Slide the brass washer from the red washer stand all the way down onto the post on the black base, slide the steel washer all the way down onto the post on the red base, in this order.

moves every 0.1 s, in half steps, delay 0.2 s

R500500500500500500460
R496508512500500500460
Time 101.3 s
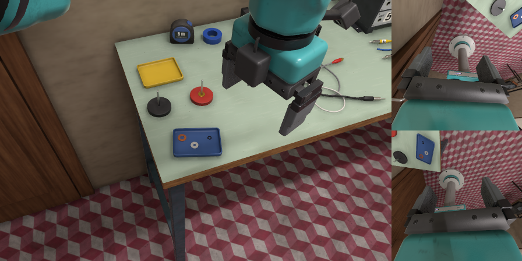C552 R527581324499600500564500423094 L442576406501600500564500423094

R490518533500500500460
R482532558500500500461
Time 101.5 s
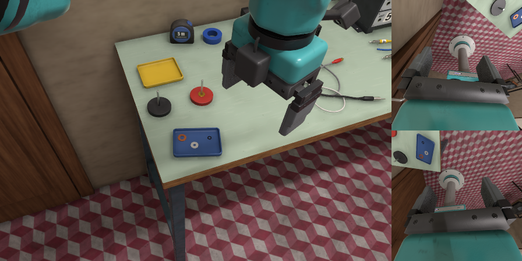C552 R527581325499600500564500423085 L442576406501600500564500423094

R475544580
R471552594
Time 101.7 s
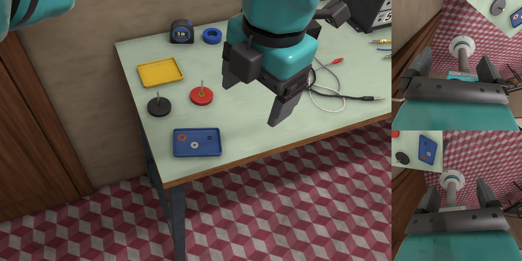C552 R525585331499600500564500423067 L442576406501600500564500423094

R470556599
R467558599
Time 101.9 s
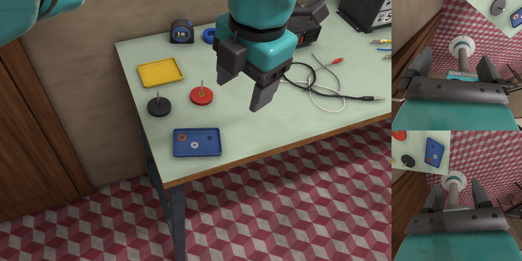C552 R523589338499600500564500423054 L442576406501600500564500423094

R466558604
R469558600
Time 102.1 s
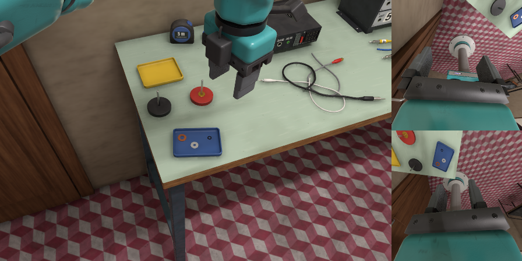C552 R518597352499600499564500423046 L442576406501600500564500423094

R469562598
R468562595
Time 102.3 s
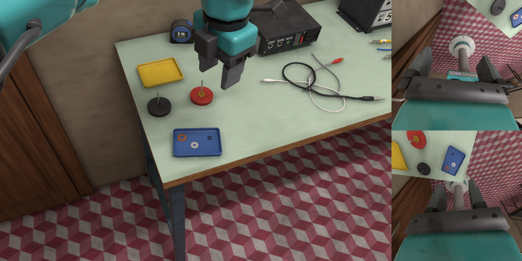C552 R516601360499600499564500423046 L442576406501600500564500423094

R469566593
R475564580
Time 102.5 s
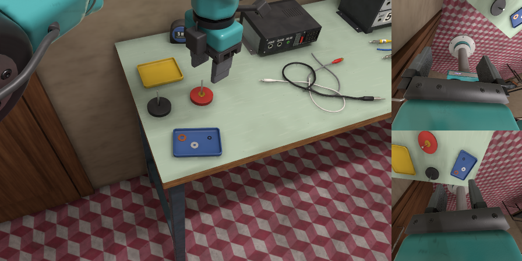C552 R512608371499600499564500423046 L442576406501600500564500423094

R482558562
R486542543
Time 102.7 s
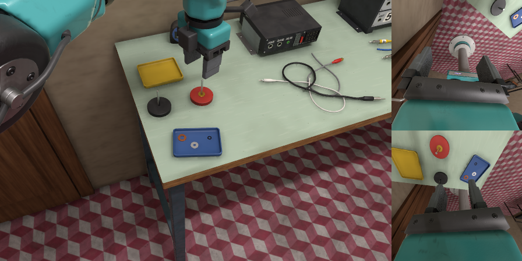C552 R508617383499600499564500423046 L442576406501600500564500423094

R493530525501500498500
R497518510
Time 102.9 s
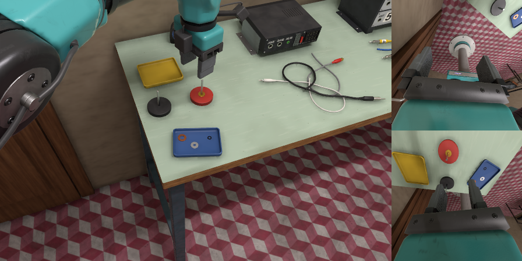C552 R506622388499600499564500423046 L442576406501600500564500423094

R499510504
hold
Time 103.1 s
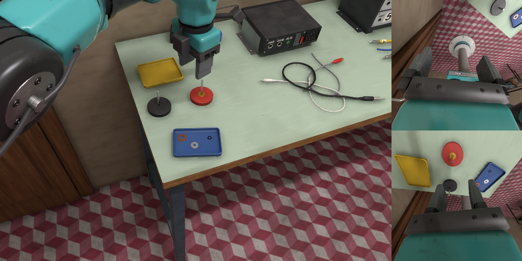C552 R506624389500600500564500423046 L442576406501600500564500423094

hold
R500500500
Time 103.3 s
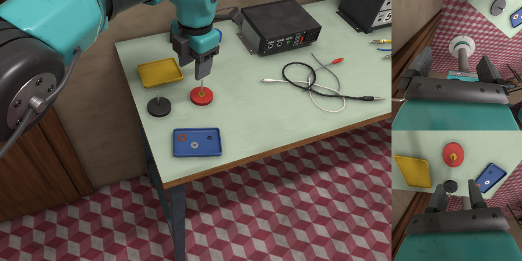C552 R506625389500600500564500423046 L442576406501600500564500423094

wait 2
R502504501500500500479
R505522507
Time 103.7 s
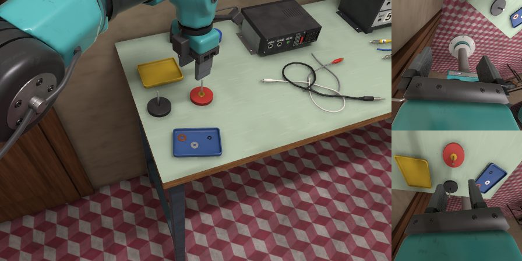C552 R506625389500600500564500423046 L442576406501600500564500423094

R510542513
R513562516
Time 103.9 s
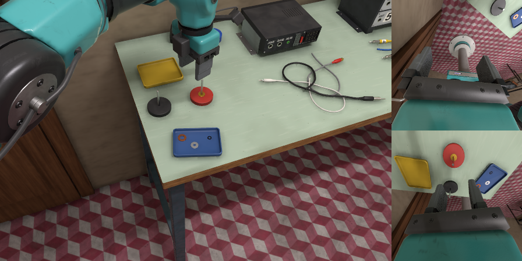C552 R506627390500600500564500423038 L442576406501600500564500423094

R513574516
R508576509
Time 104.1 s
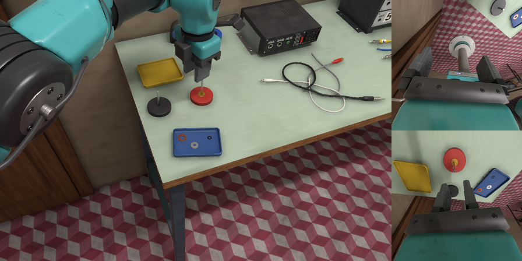C552 R508633392500600500564500423025 L442576406501600500564500423094

R503566502
R502552501
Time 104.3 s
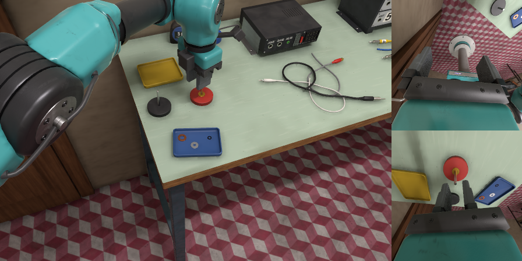C552 R509640393500600500564500423025 L442576406501600500564500423094

R500540500
R500524500
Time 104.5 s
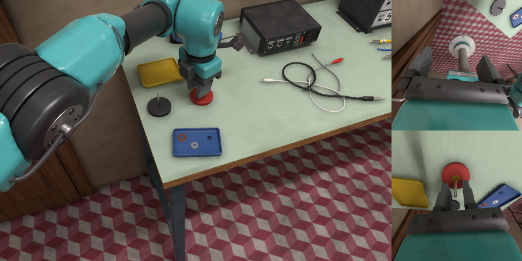C552 R509648393500600500564500423025 L442576406501600500564500423094

R500514500
R499510502
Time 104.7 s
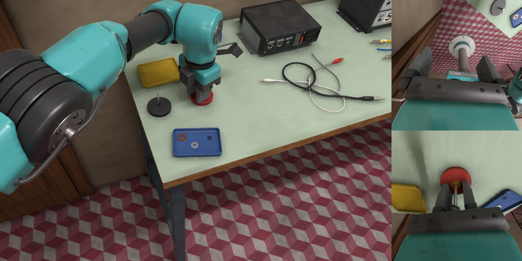C552 R509650393500600500564500423025 L442576406501600500564500423094

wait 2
R500506500
R500502500500500500482
hold
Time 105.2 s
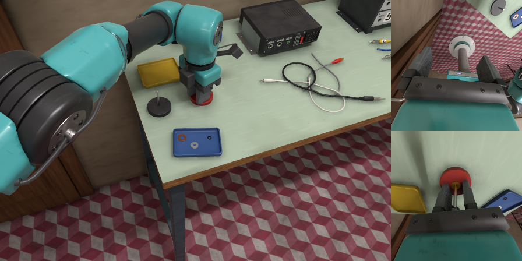C552 R509650393500600500564500423025 L442576406501600500564500423094

R499500502
hold
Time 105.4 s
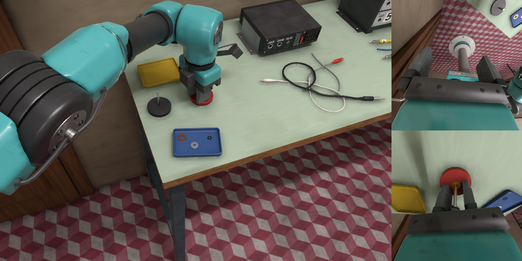C552 R509650393500600500564500423017 L442576406501600500564500423094

hold
hold
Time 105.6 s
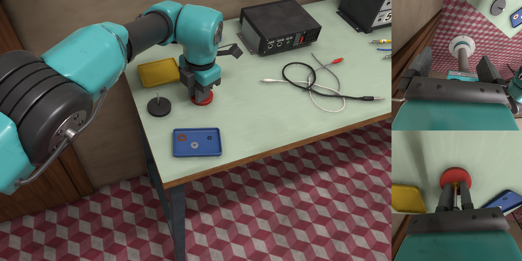C552 R509650393500600500564500423017 L442576406501600500564500423094

R500490500
R500480500
R500468500
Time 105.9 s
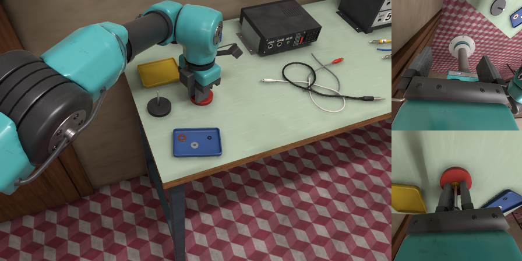C552 R509650393500600500564500423017 L442576406501600500564500423094

R500462500
R500458500
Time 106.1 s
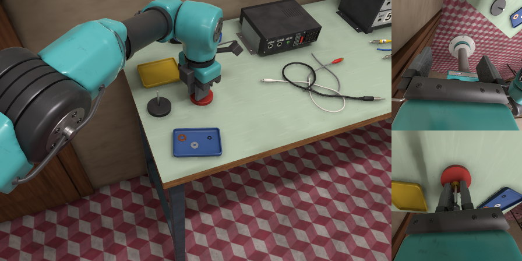C552 R509646393500600500564500423017 L442576406501600500564500423094

R500458500
R500454500
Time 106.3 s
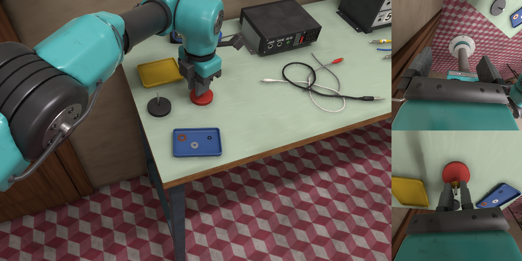C552 R509643393500600500564500423017 L442576406501600500564500423094

R496456499
R472470490
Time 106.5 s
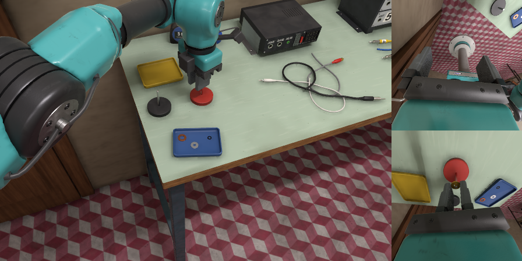C552 R509638393500600500564500423017 L442576406501600500564500423094

R444484481
R426494474
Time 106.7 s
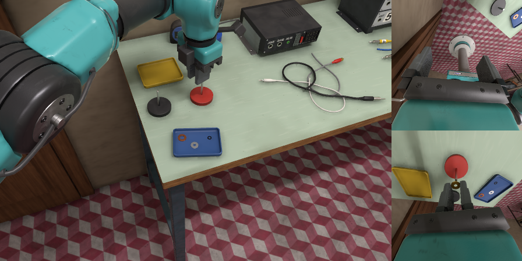C552 R506633392500600500564500423017 L442577406501600500564500423094

R418504471
R424506473
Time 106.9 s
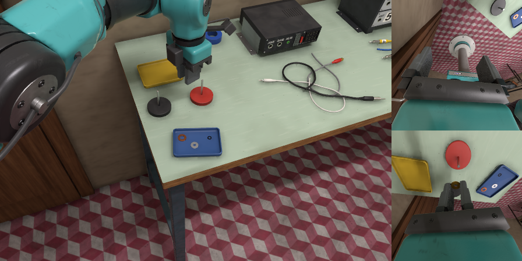C552 R498633389500600500564500423017 L442576406501600500564499423094

R438506479
R457504486
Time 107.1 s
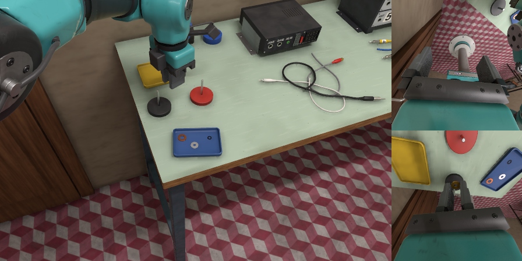C552 R490633386500600500564500423017 L442576406501600500564499423094

R473502492
R488500496
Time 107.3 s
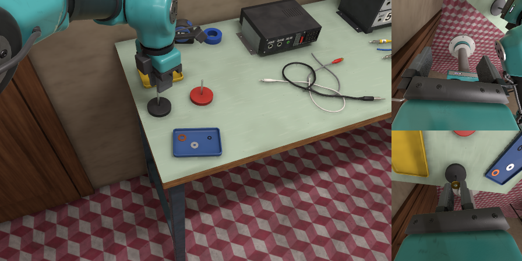C552 R485634385500600500564500423017 L442576406501600500564499423094

R494500498
hold
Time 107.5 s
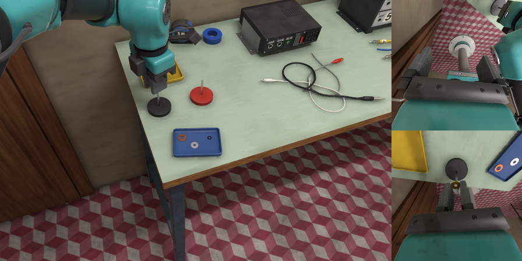C552 R483634384500600500564500423017 L442576406501600500564500423094

hold
hold
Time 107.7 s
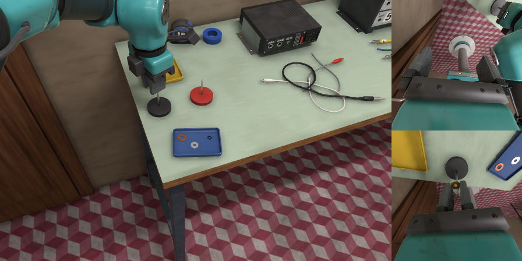C552 R483634384500600500564500423017 L442576406501600500564500423094

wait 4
R498510496
R497518495
R498516496
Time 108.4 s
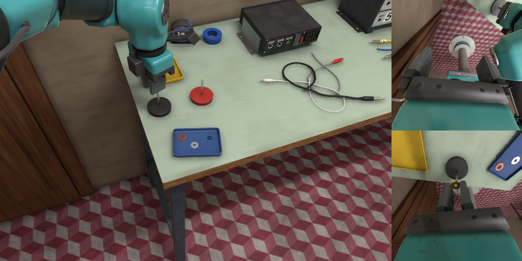C552 R483634384500600500564500423017 L442576406501600500564500423094

R498508499
hold
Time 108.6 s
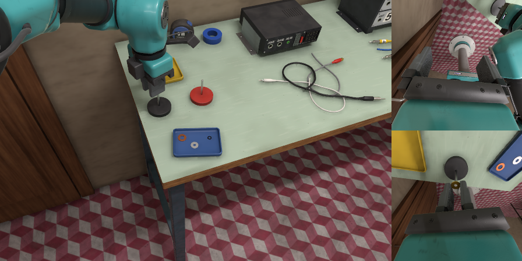C552 R482636383500600500564500423017 L442576406501600500564500423094

hold
hold
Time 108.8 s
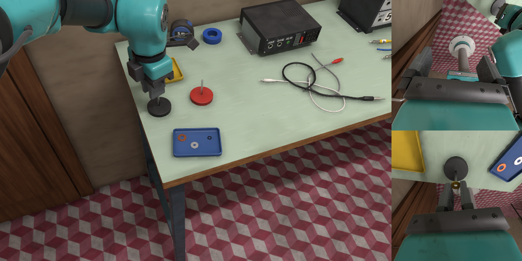C552 R482637383500600500564500423017 L442576406501600500564500423094

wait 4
R500504500
R501506498
R501506498
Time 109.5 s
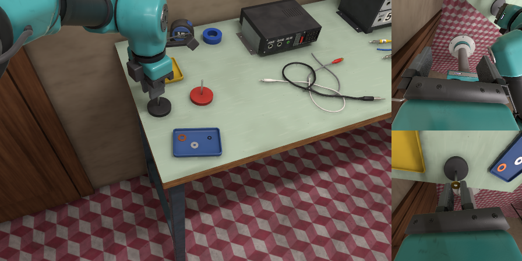C552 R482637383500600500564500423017 L442576406501600500564500423094

R500506500
R500506500
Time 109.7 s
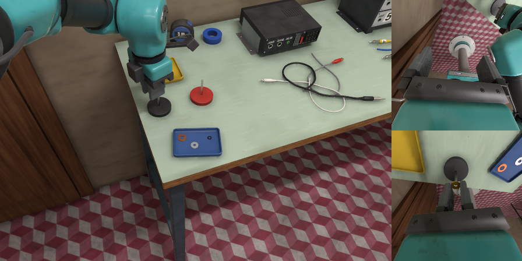C552 R482638383500600500564500423017 L442576406501600500564500423094

R500504500
R500502500
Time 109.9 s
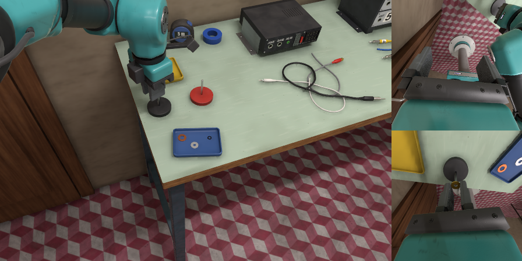C552 R482638383500600500564500423017 L442576406501600500564500423094

hold
hold
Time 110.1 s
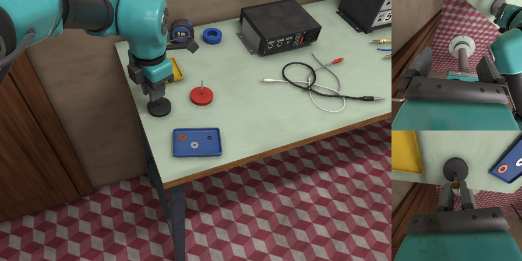C552 R482639383500600500564500423017 L442576406501600500564500423094

R500518500
R500536500
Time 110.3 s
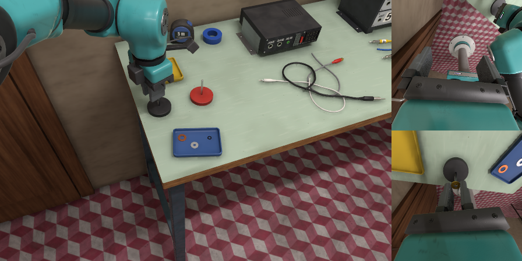C552 R482639383500600500564500423017 L442576406501600500564500423094

R500544500
R500542500
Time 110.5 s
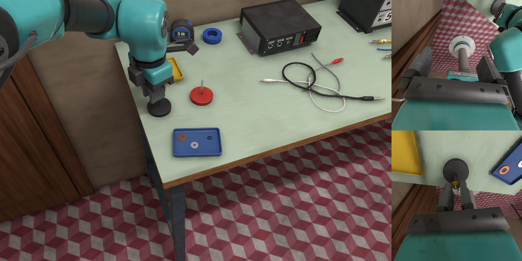C552 R482643383500600500564500423017 L442576406501600500564500423094

R500534500
R500520500500500500514
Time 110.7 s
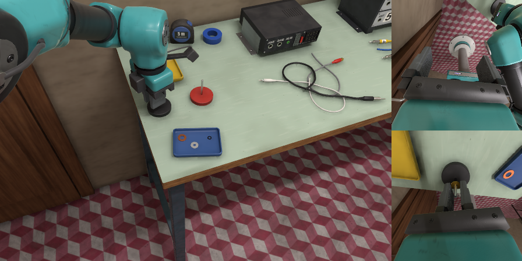C552 R482647383500600499564500423017 L442576406501600500564500423094

R499510502
hold
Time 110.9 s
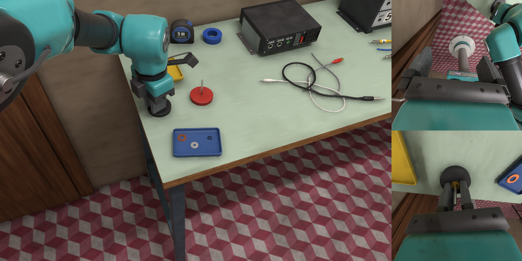C552 R482650383500600499564500423020 L442576406501600500564500423094

R500500500
hold
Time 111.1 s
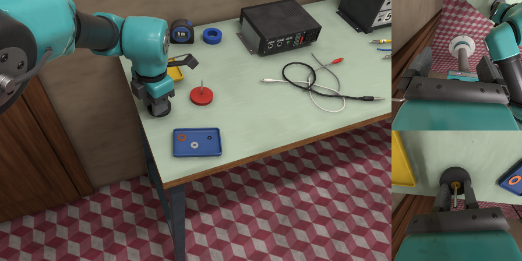C552 R482650383500600499564500423031 L442576406501600500564500423094

hold
R500478500
R500452500
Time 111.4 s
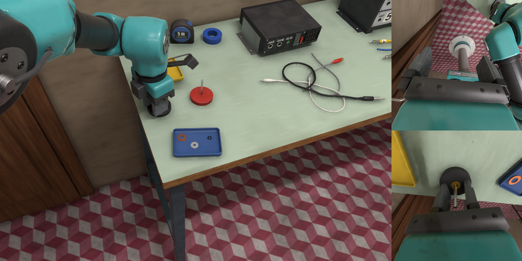C552 R482650383500600499564500423031 L442576406501600500564500423094

R501426498503498500500
R507418491500494500500
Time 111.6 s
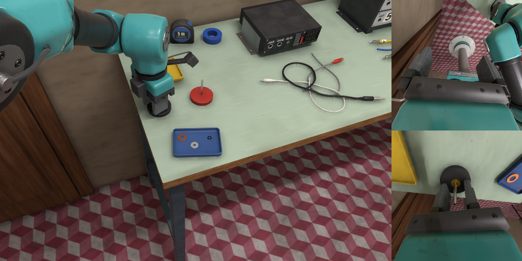C552 R482645383500600500564500423031 L442576406501600500564500423094

R529438470500492500500
R551468449500492500500
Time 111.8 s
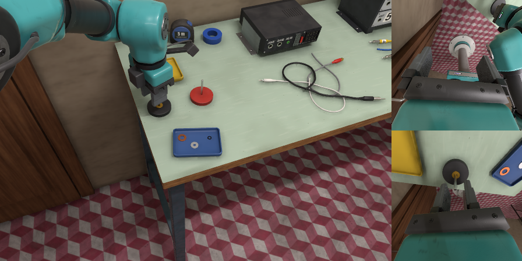C552 R483636382500600500565500424031 L442576406501600500564500423094

R564490436500492500500
R566502433500492500500
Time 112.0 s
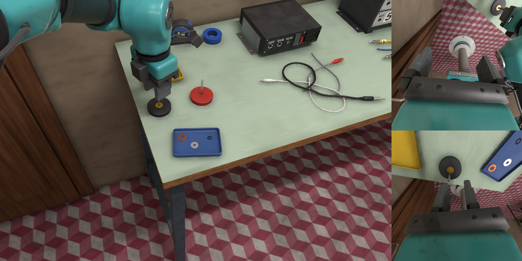C552 R488632377500600500567500426031 L442576406501600500563499423094

R569512432500494500500
R565518434498494499500
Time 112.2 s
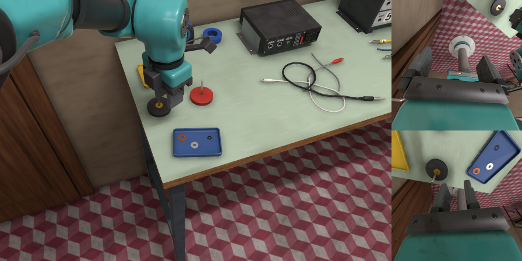C552 R496632369500600501570500428031 L442576406501600500563499423094

R549530447498492499500
R535538466500492500500
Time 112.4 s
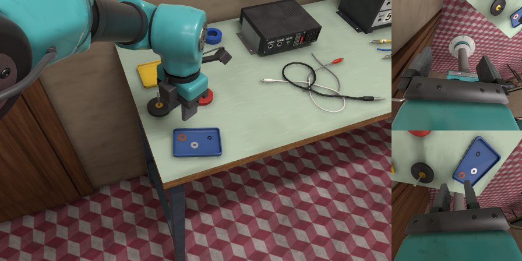C552 R503634362500600500571500430031 L442576406501600500564499423094

R518536481499492502500
R505526494500494500500
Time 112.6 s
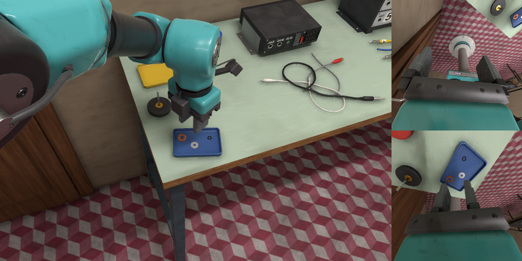C552 R507638358500600500574500432031 L442576406501600500564499423094

R500514500500496500500
hold
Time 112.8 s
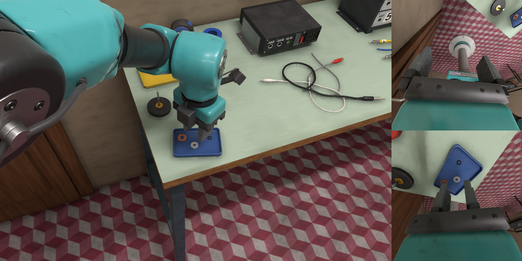C552 R508641357500600500575500434031 L442576406501600500564499423094

R502502501
R500502500
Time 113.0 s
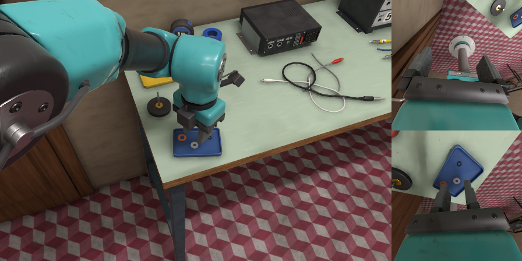C552 R508642357500600500576500435031 L442576406501600500564500423094

hold
hold
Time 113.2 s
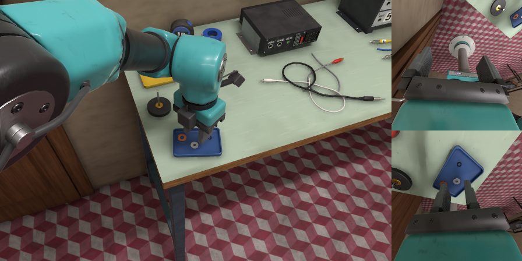C552 R508642357500600500576500435031 L442576406501600500564500423094

hold
R499522502500500500494
R496542502
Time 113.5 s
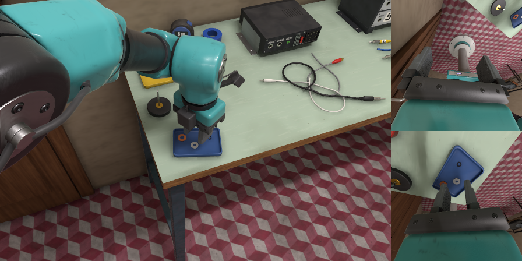C552 R508642357500600500576500435031 L442576406501600500564500423094

R497544500
R500532500
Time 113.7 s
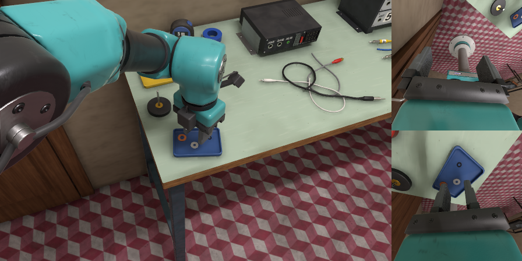C552 R508646357499600500576500435026 L442576406501600500564500423094

R500524500
R499516502
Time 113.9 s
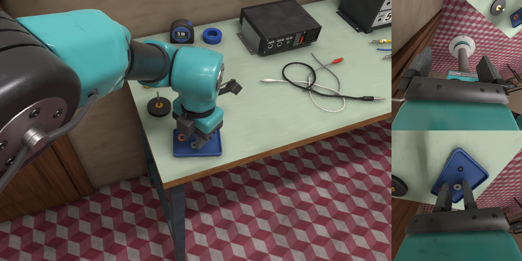C552 R508650357500600500576500435025 L442576406501600500564500423094

hold
hold
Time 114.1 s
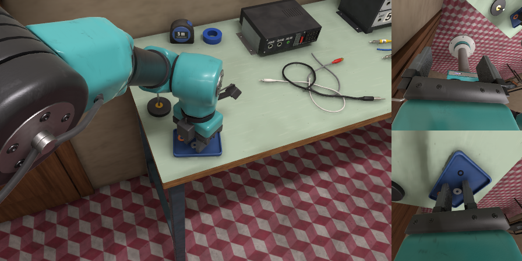C552 R507652357500600500576500435025 L442576406501600500564500423094

R500506500
hold
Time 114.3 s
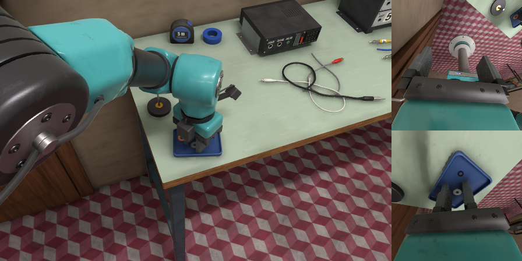C552 R507652357500600500576500435025 L442576406501600500564500423094

hold
R500504500
R500502500501500498483
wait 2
R500502500
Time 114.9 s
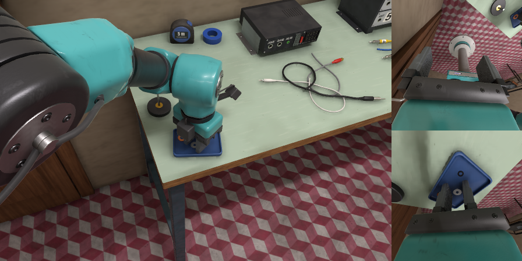C552 R507652357500600500576500435018 L442576406501600500564500423094

hold
hold
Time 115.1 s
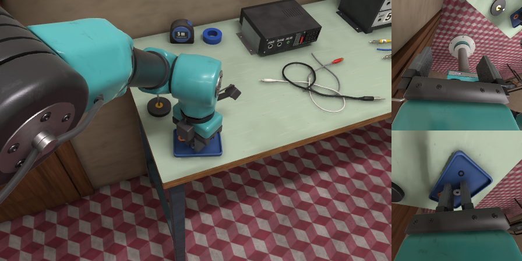C552 R507652357500600500576500435017 L442576406501600500564500423094

R500482500
R500460500501500498500
R500434503
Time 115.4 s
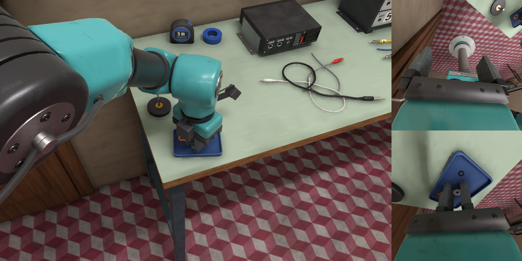C552 R507651357500600500576500435017 L442577406501600500564500423094

R501424508501500498500
R505428535
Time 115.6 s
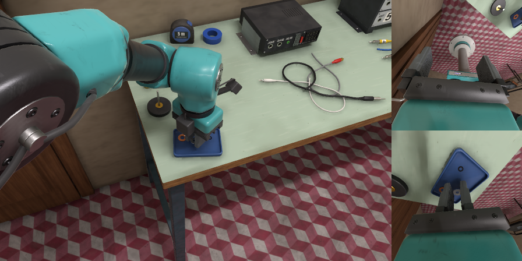C552 R507644358501600501576500435017 L442576406501600500564500423094

R510444564503500500500
R513472587
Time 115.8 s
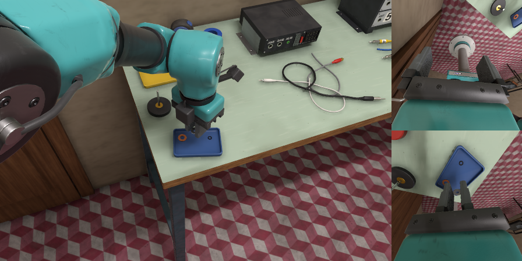C552 R508636361502600502576500435017 L442576406501600500564500423094

R515496594502500497500
R515508596
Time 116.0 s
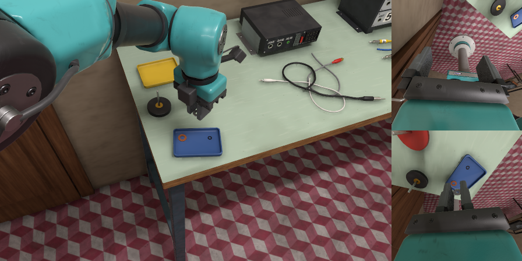C552 R509632370501600502576501435017 L442576406501600500564500423094

R515506594502500497500
R512508581
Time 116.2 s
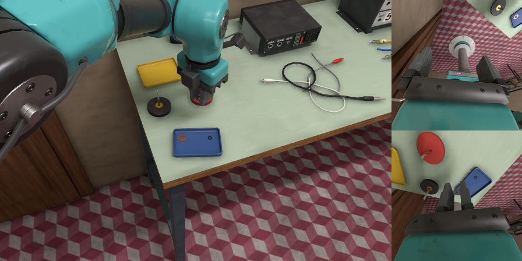C552 R511632381502600503576500435017 L442576406501600500564500423094

R511506567502500497500
R508506547502500497500
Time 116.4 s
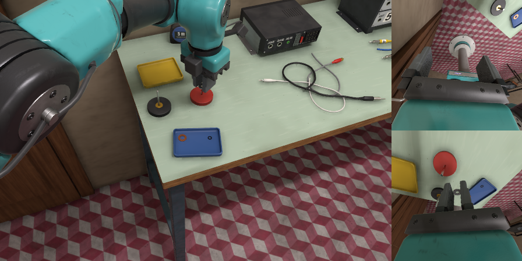C552 R512633390503600504576500435017 L442576406501600500564500423094

R506504528
R504502514501500498500
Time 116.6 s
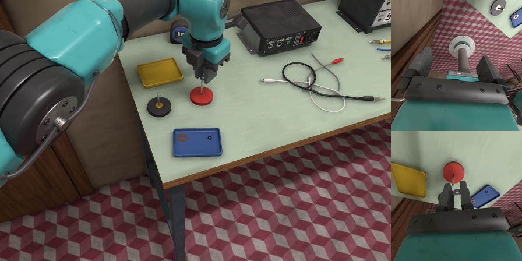C552 R513634395504600504576500435017 L442576406501600500564500423094

R501502508
hold
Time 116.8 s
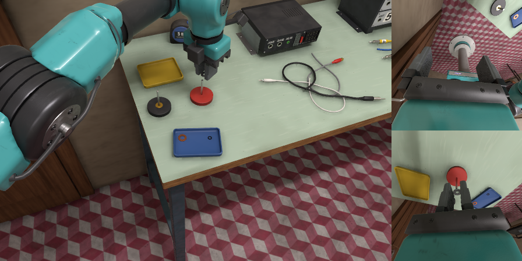C552 R513634397504600505576500435017 L442577406501600500564500423094

hold
hold
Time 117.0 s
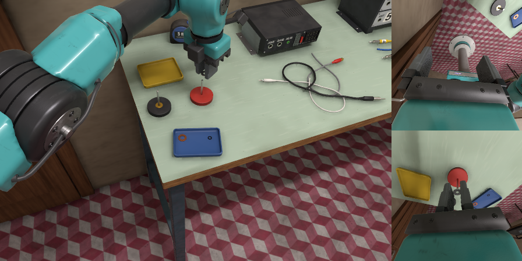C552 R513634398504600505576500435017 L442576406501600500564500423094

hold
hold
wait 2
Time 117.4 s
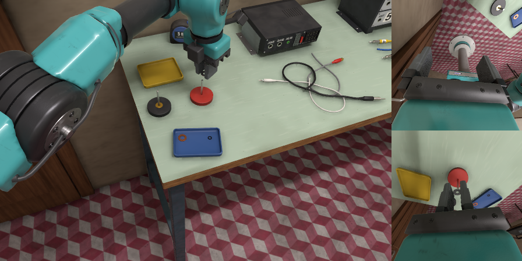C552 R513634398505600505576500435017 L442576406501600500564500423094

R497506495
R492512491
R493512492
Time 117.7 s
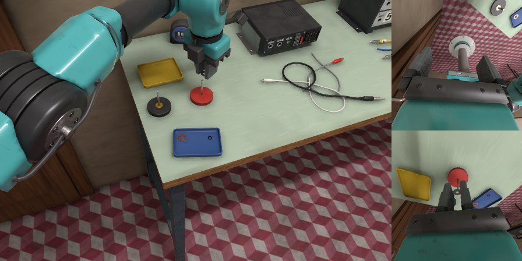C552 R513634397505600505576500435017 L442576406501600500564500423094

R497510498
R498508499
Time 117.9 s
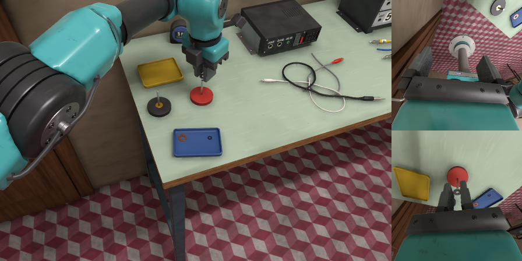C552 R512636396505600505576500435017 L442576406501600500564500423094

hold
hold
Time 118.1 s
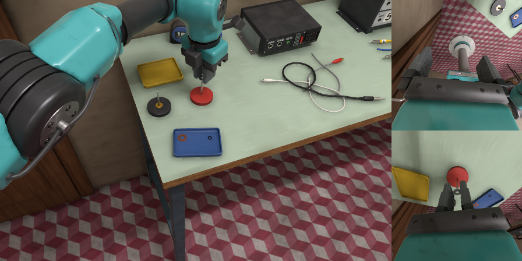C552 R512637396505600505576500435017 L442576406501600500564500423094

hold
hold
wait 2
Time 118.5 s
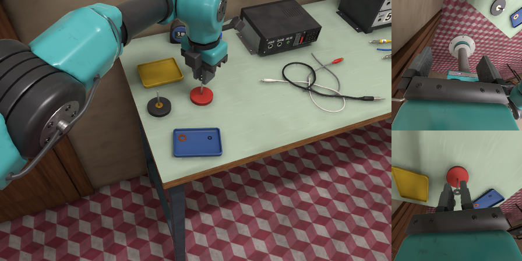C552 R512637396505600505576500435017 L442576406501600500564500423094

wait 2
R500502500
R500506500
R500508500
R500506500
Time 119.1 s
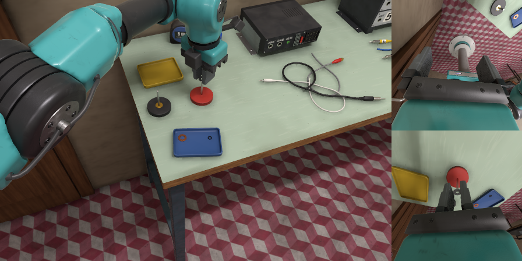C552 R512637396505600505576500435017 L442576406501600500564500423094

R500504500
R500504500
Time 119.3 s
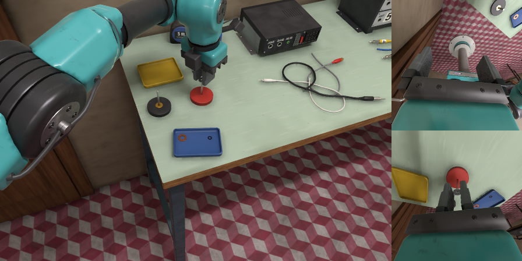C552 R512638396505600505576500435017 L442576406501600500564500423094

R500504500
hold
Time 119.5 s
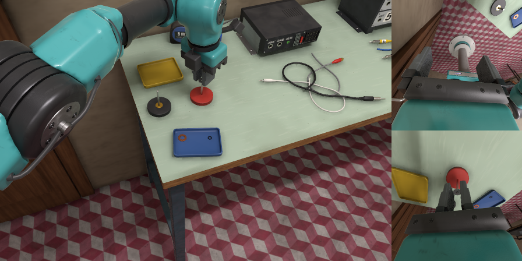C552 R512638396505600505576500435017 L442576406501600500564500423094

hold
hold
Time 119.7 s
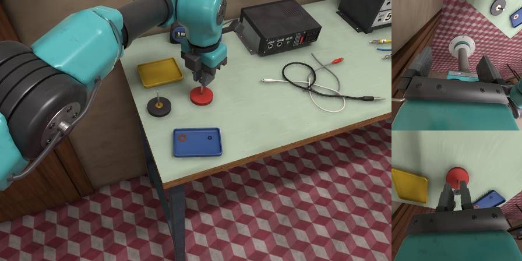C552 R512639396505600505576500435017 L442576406501600500564500423094

R500516500
R500534500
R500544500
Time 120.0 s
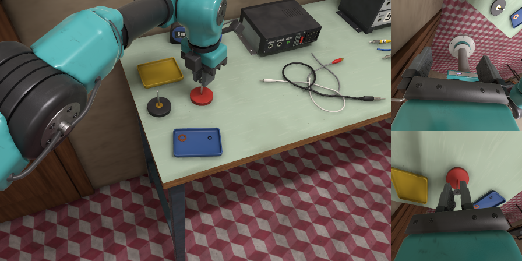C552 R512639396505600505576500435017 L442576406501600500564500423094

R500542500
R500534500
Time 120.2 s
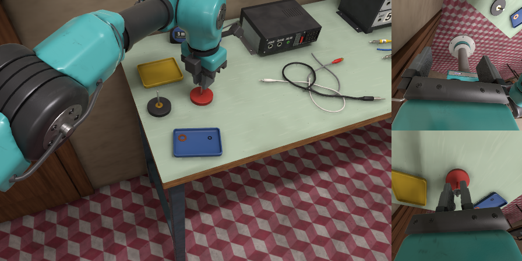C552 R512643396504600505576500435017 L442576406501600500564500423094

R500522500500500500514
hold
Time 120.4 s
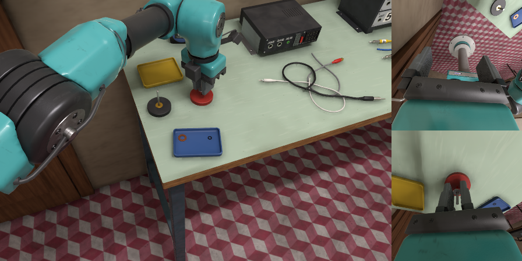C552 R512648396504600505576500435017 L442576406501600500564500423094

hold
hold
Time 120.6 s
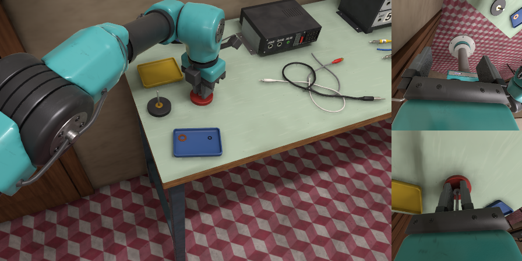C552 R512650396504600505576500435025 L442576406501600500564500423094

hold
hold
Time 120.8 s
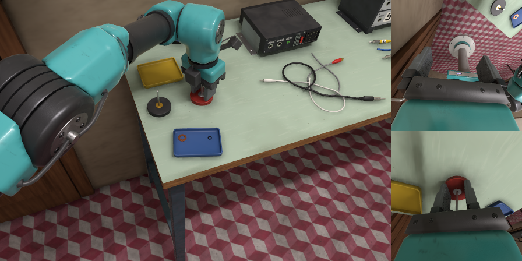C552 R512650396504600505576500435031 L442576406501600500564500423094

R500478500500500500524
R500450500
R500424500
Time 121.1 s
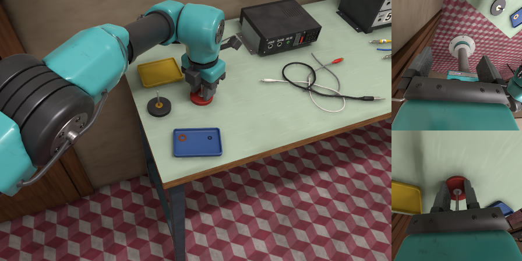C552 R512648396504600505576500435031 L442577406501600500564500423094

R497412498
R490406484
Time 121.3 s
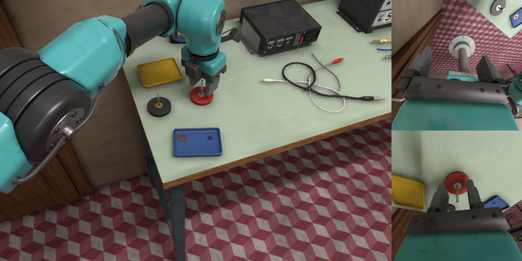C552 R512640396505600505576500435049 L442576406501600500564500423094

R480414471
R473432460
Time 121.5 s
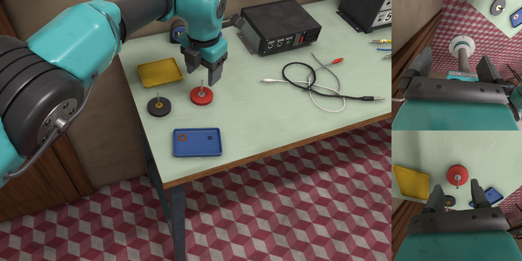C552 R511630395505600505576500435055 L442577406501600500564500423094

R471452459
R479470468
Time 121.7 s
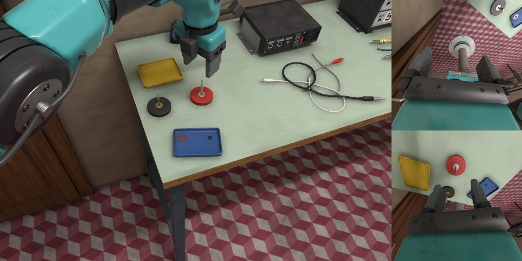C552 R508622391505600505576500435055 L442576406501600500564499423094

R488484483502500501500
R493492492
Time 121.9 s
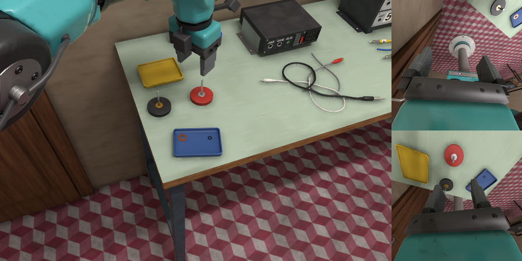C552 R506618387505600505576500435055 L442576406501600500564499423094

hold
hold
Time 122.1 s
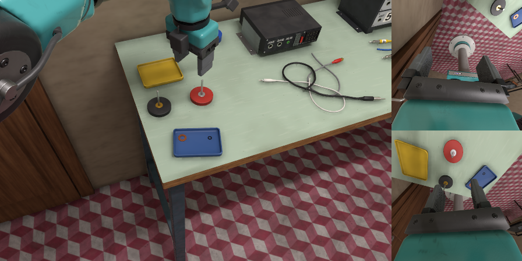C552 R505617386504600506576500435055 L442576406501600500564500423094

hold
hold
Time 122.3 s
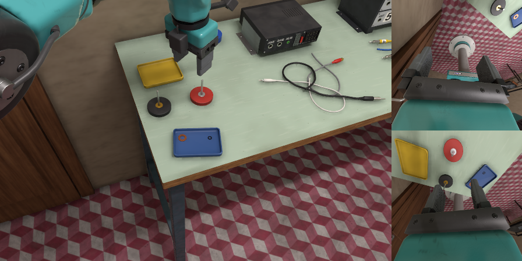C552 R505617386504600506576500435055 L442576406501600500564500423094

hold
hold
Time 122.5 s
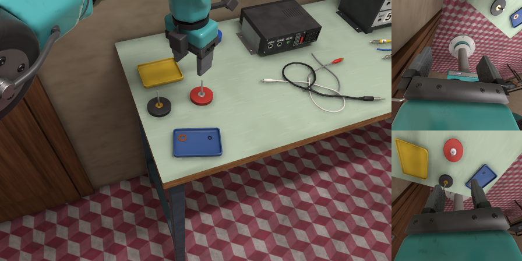C552 R505617386504600506576500435055 L442576406501600500564500423094

hold
hold
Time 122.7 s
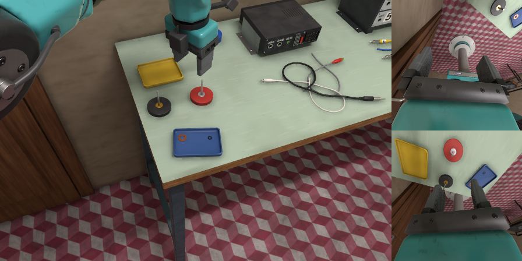C552 R505617386504600506576500435055 L442576406501600500564500423094

hold
hold
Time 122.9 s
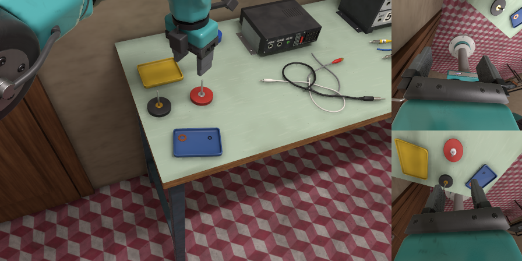C552 R505617386504600506576500435055 L442576406501600500564500423094

done
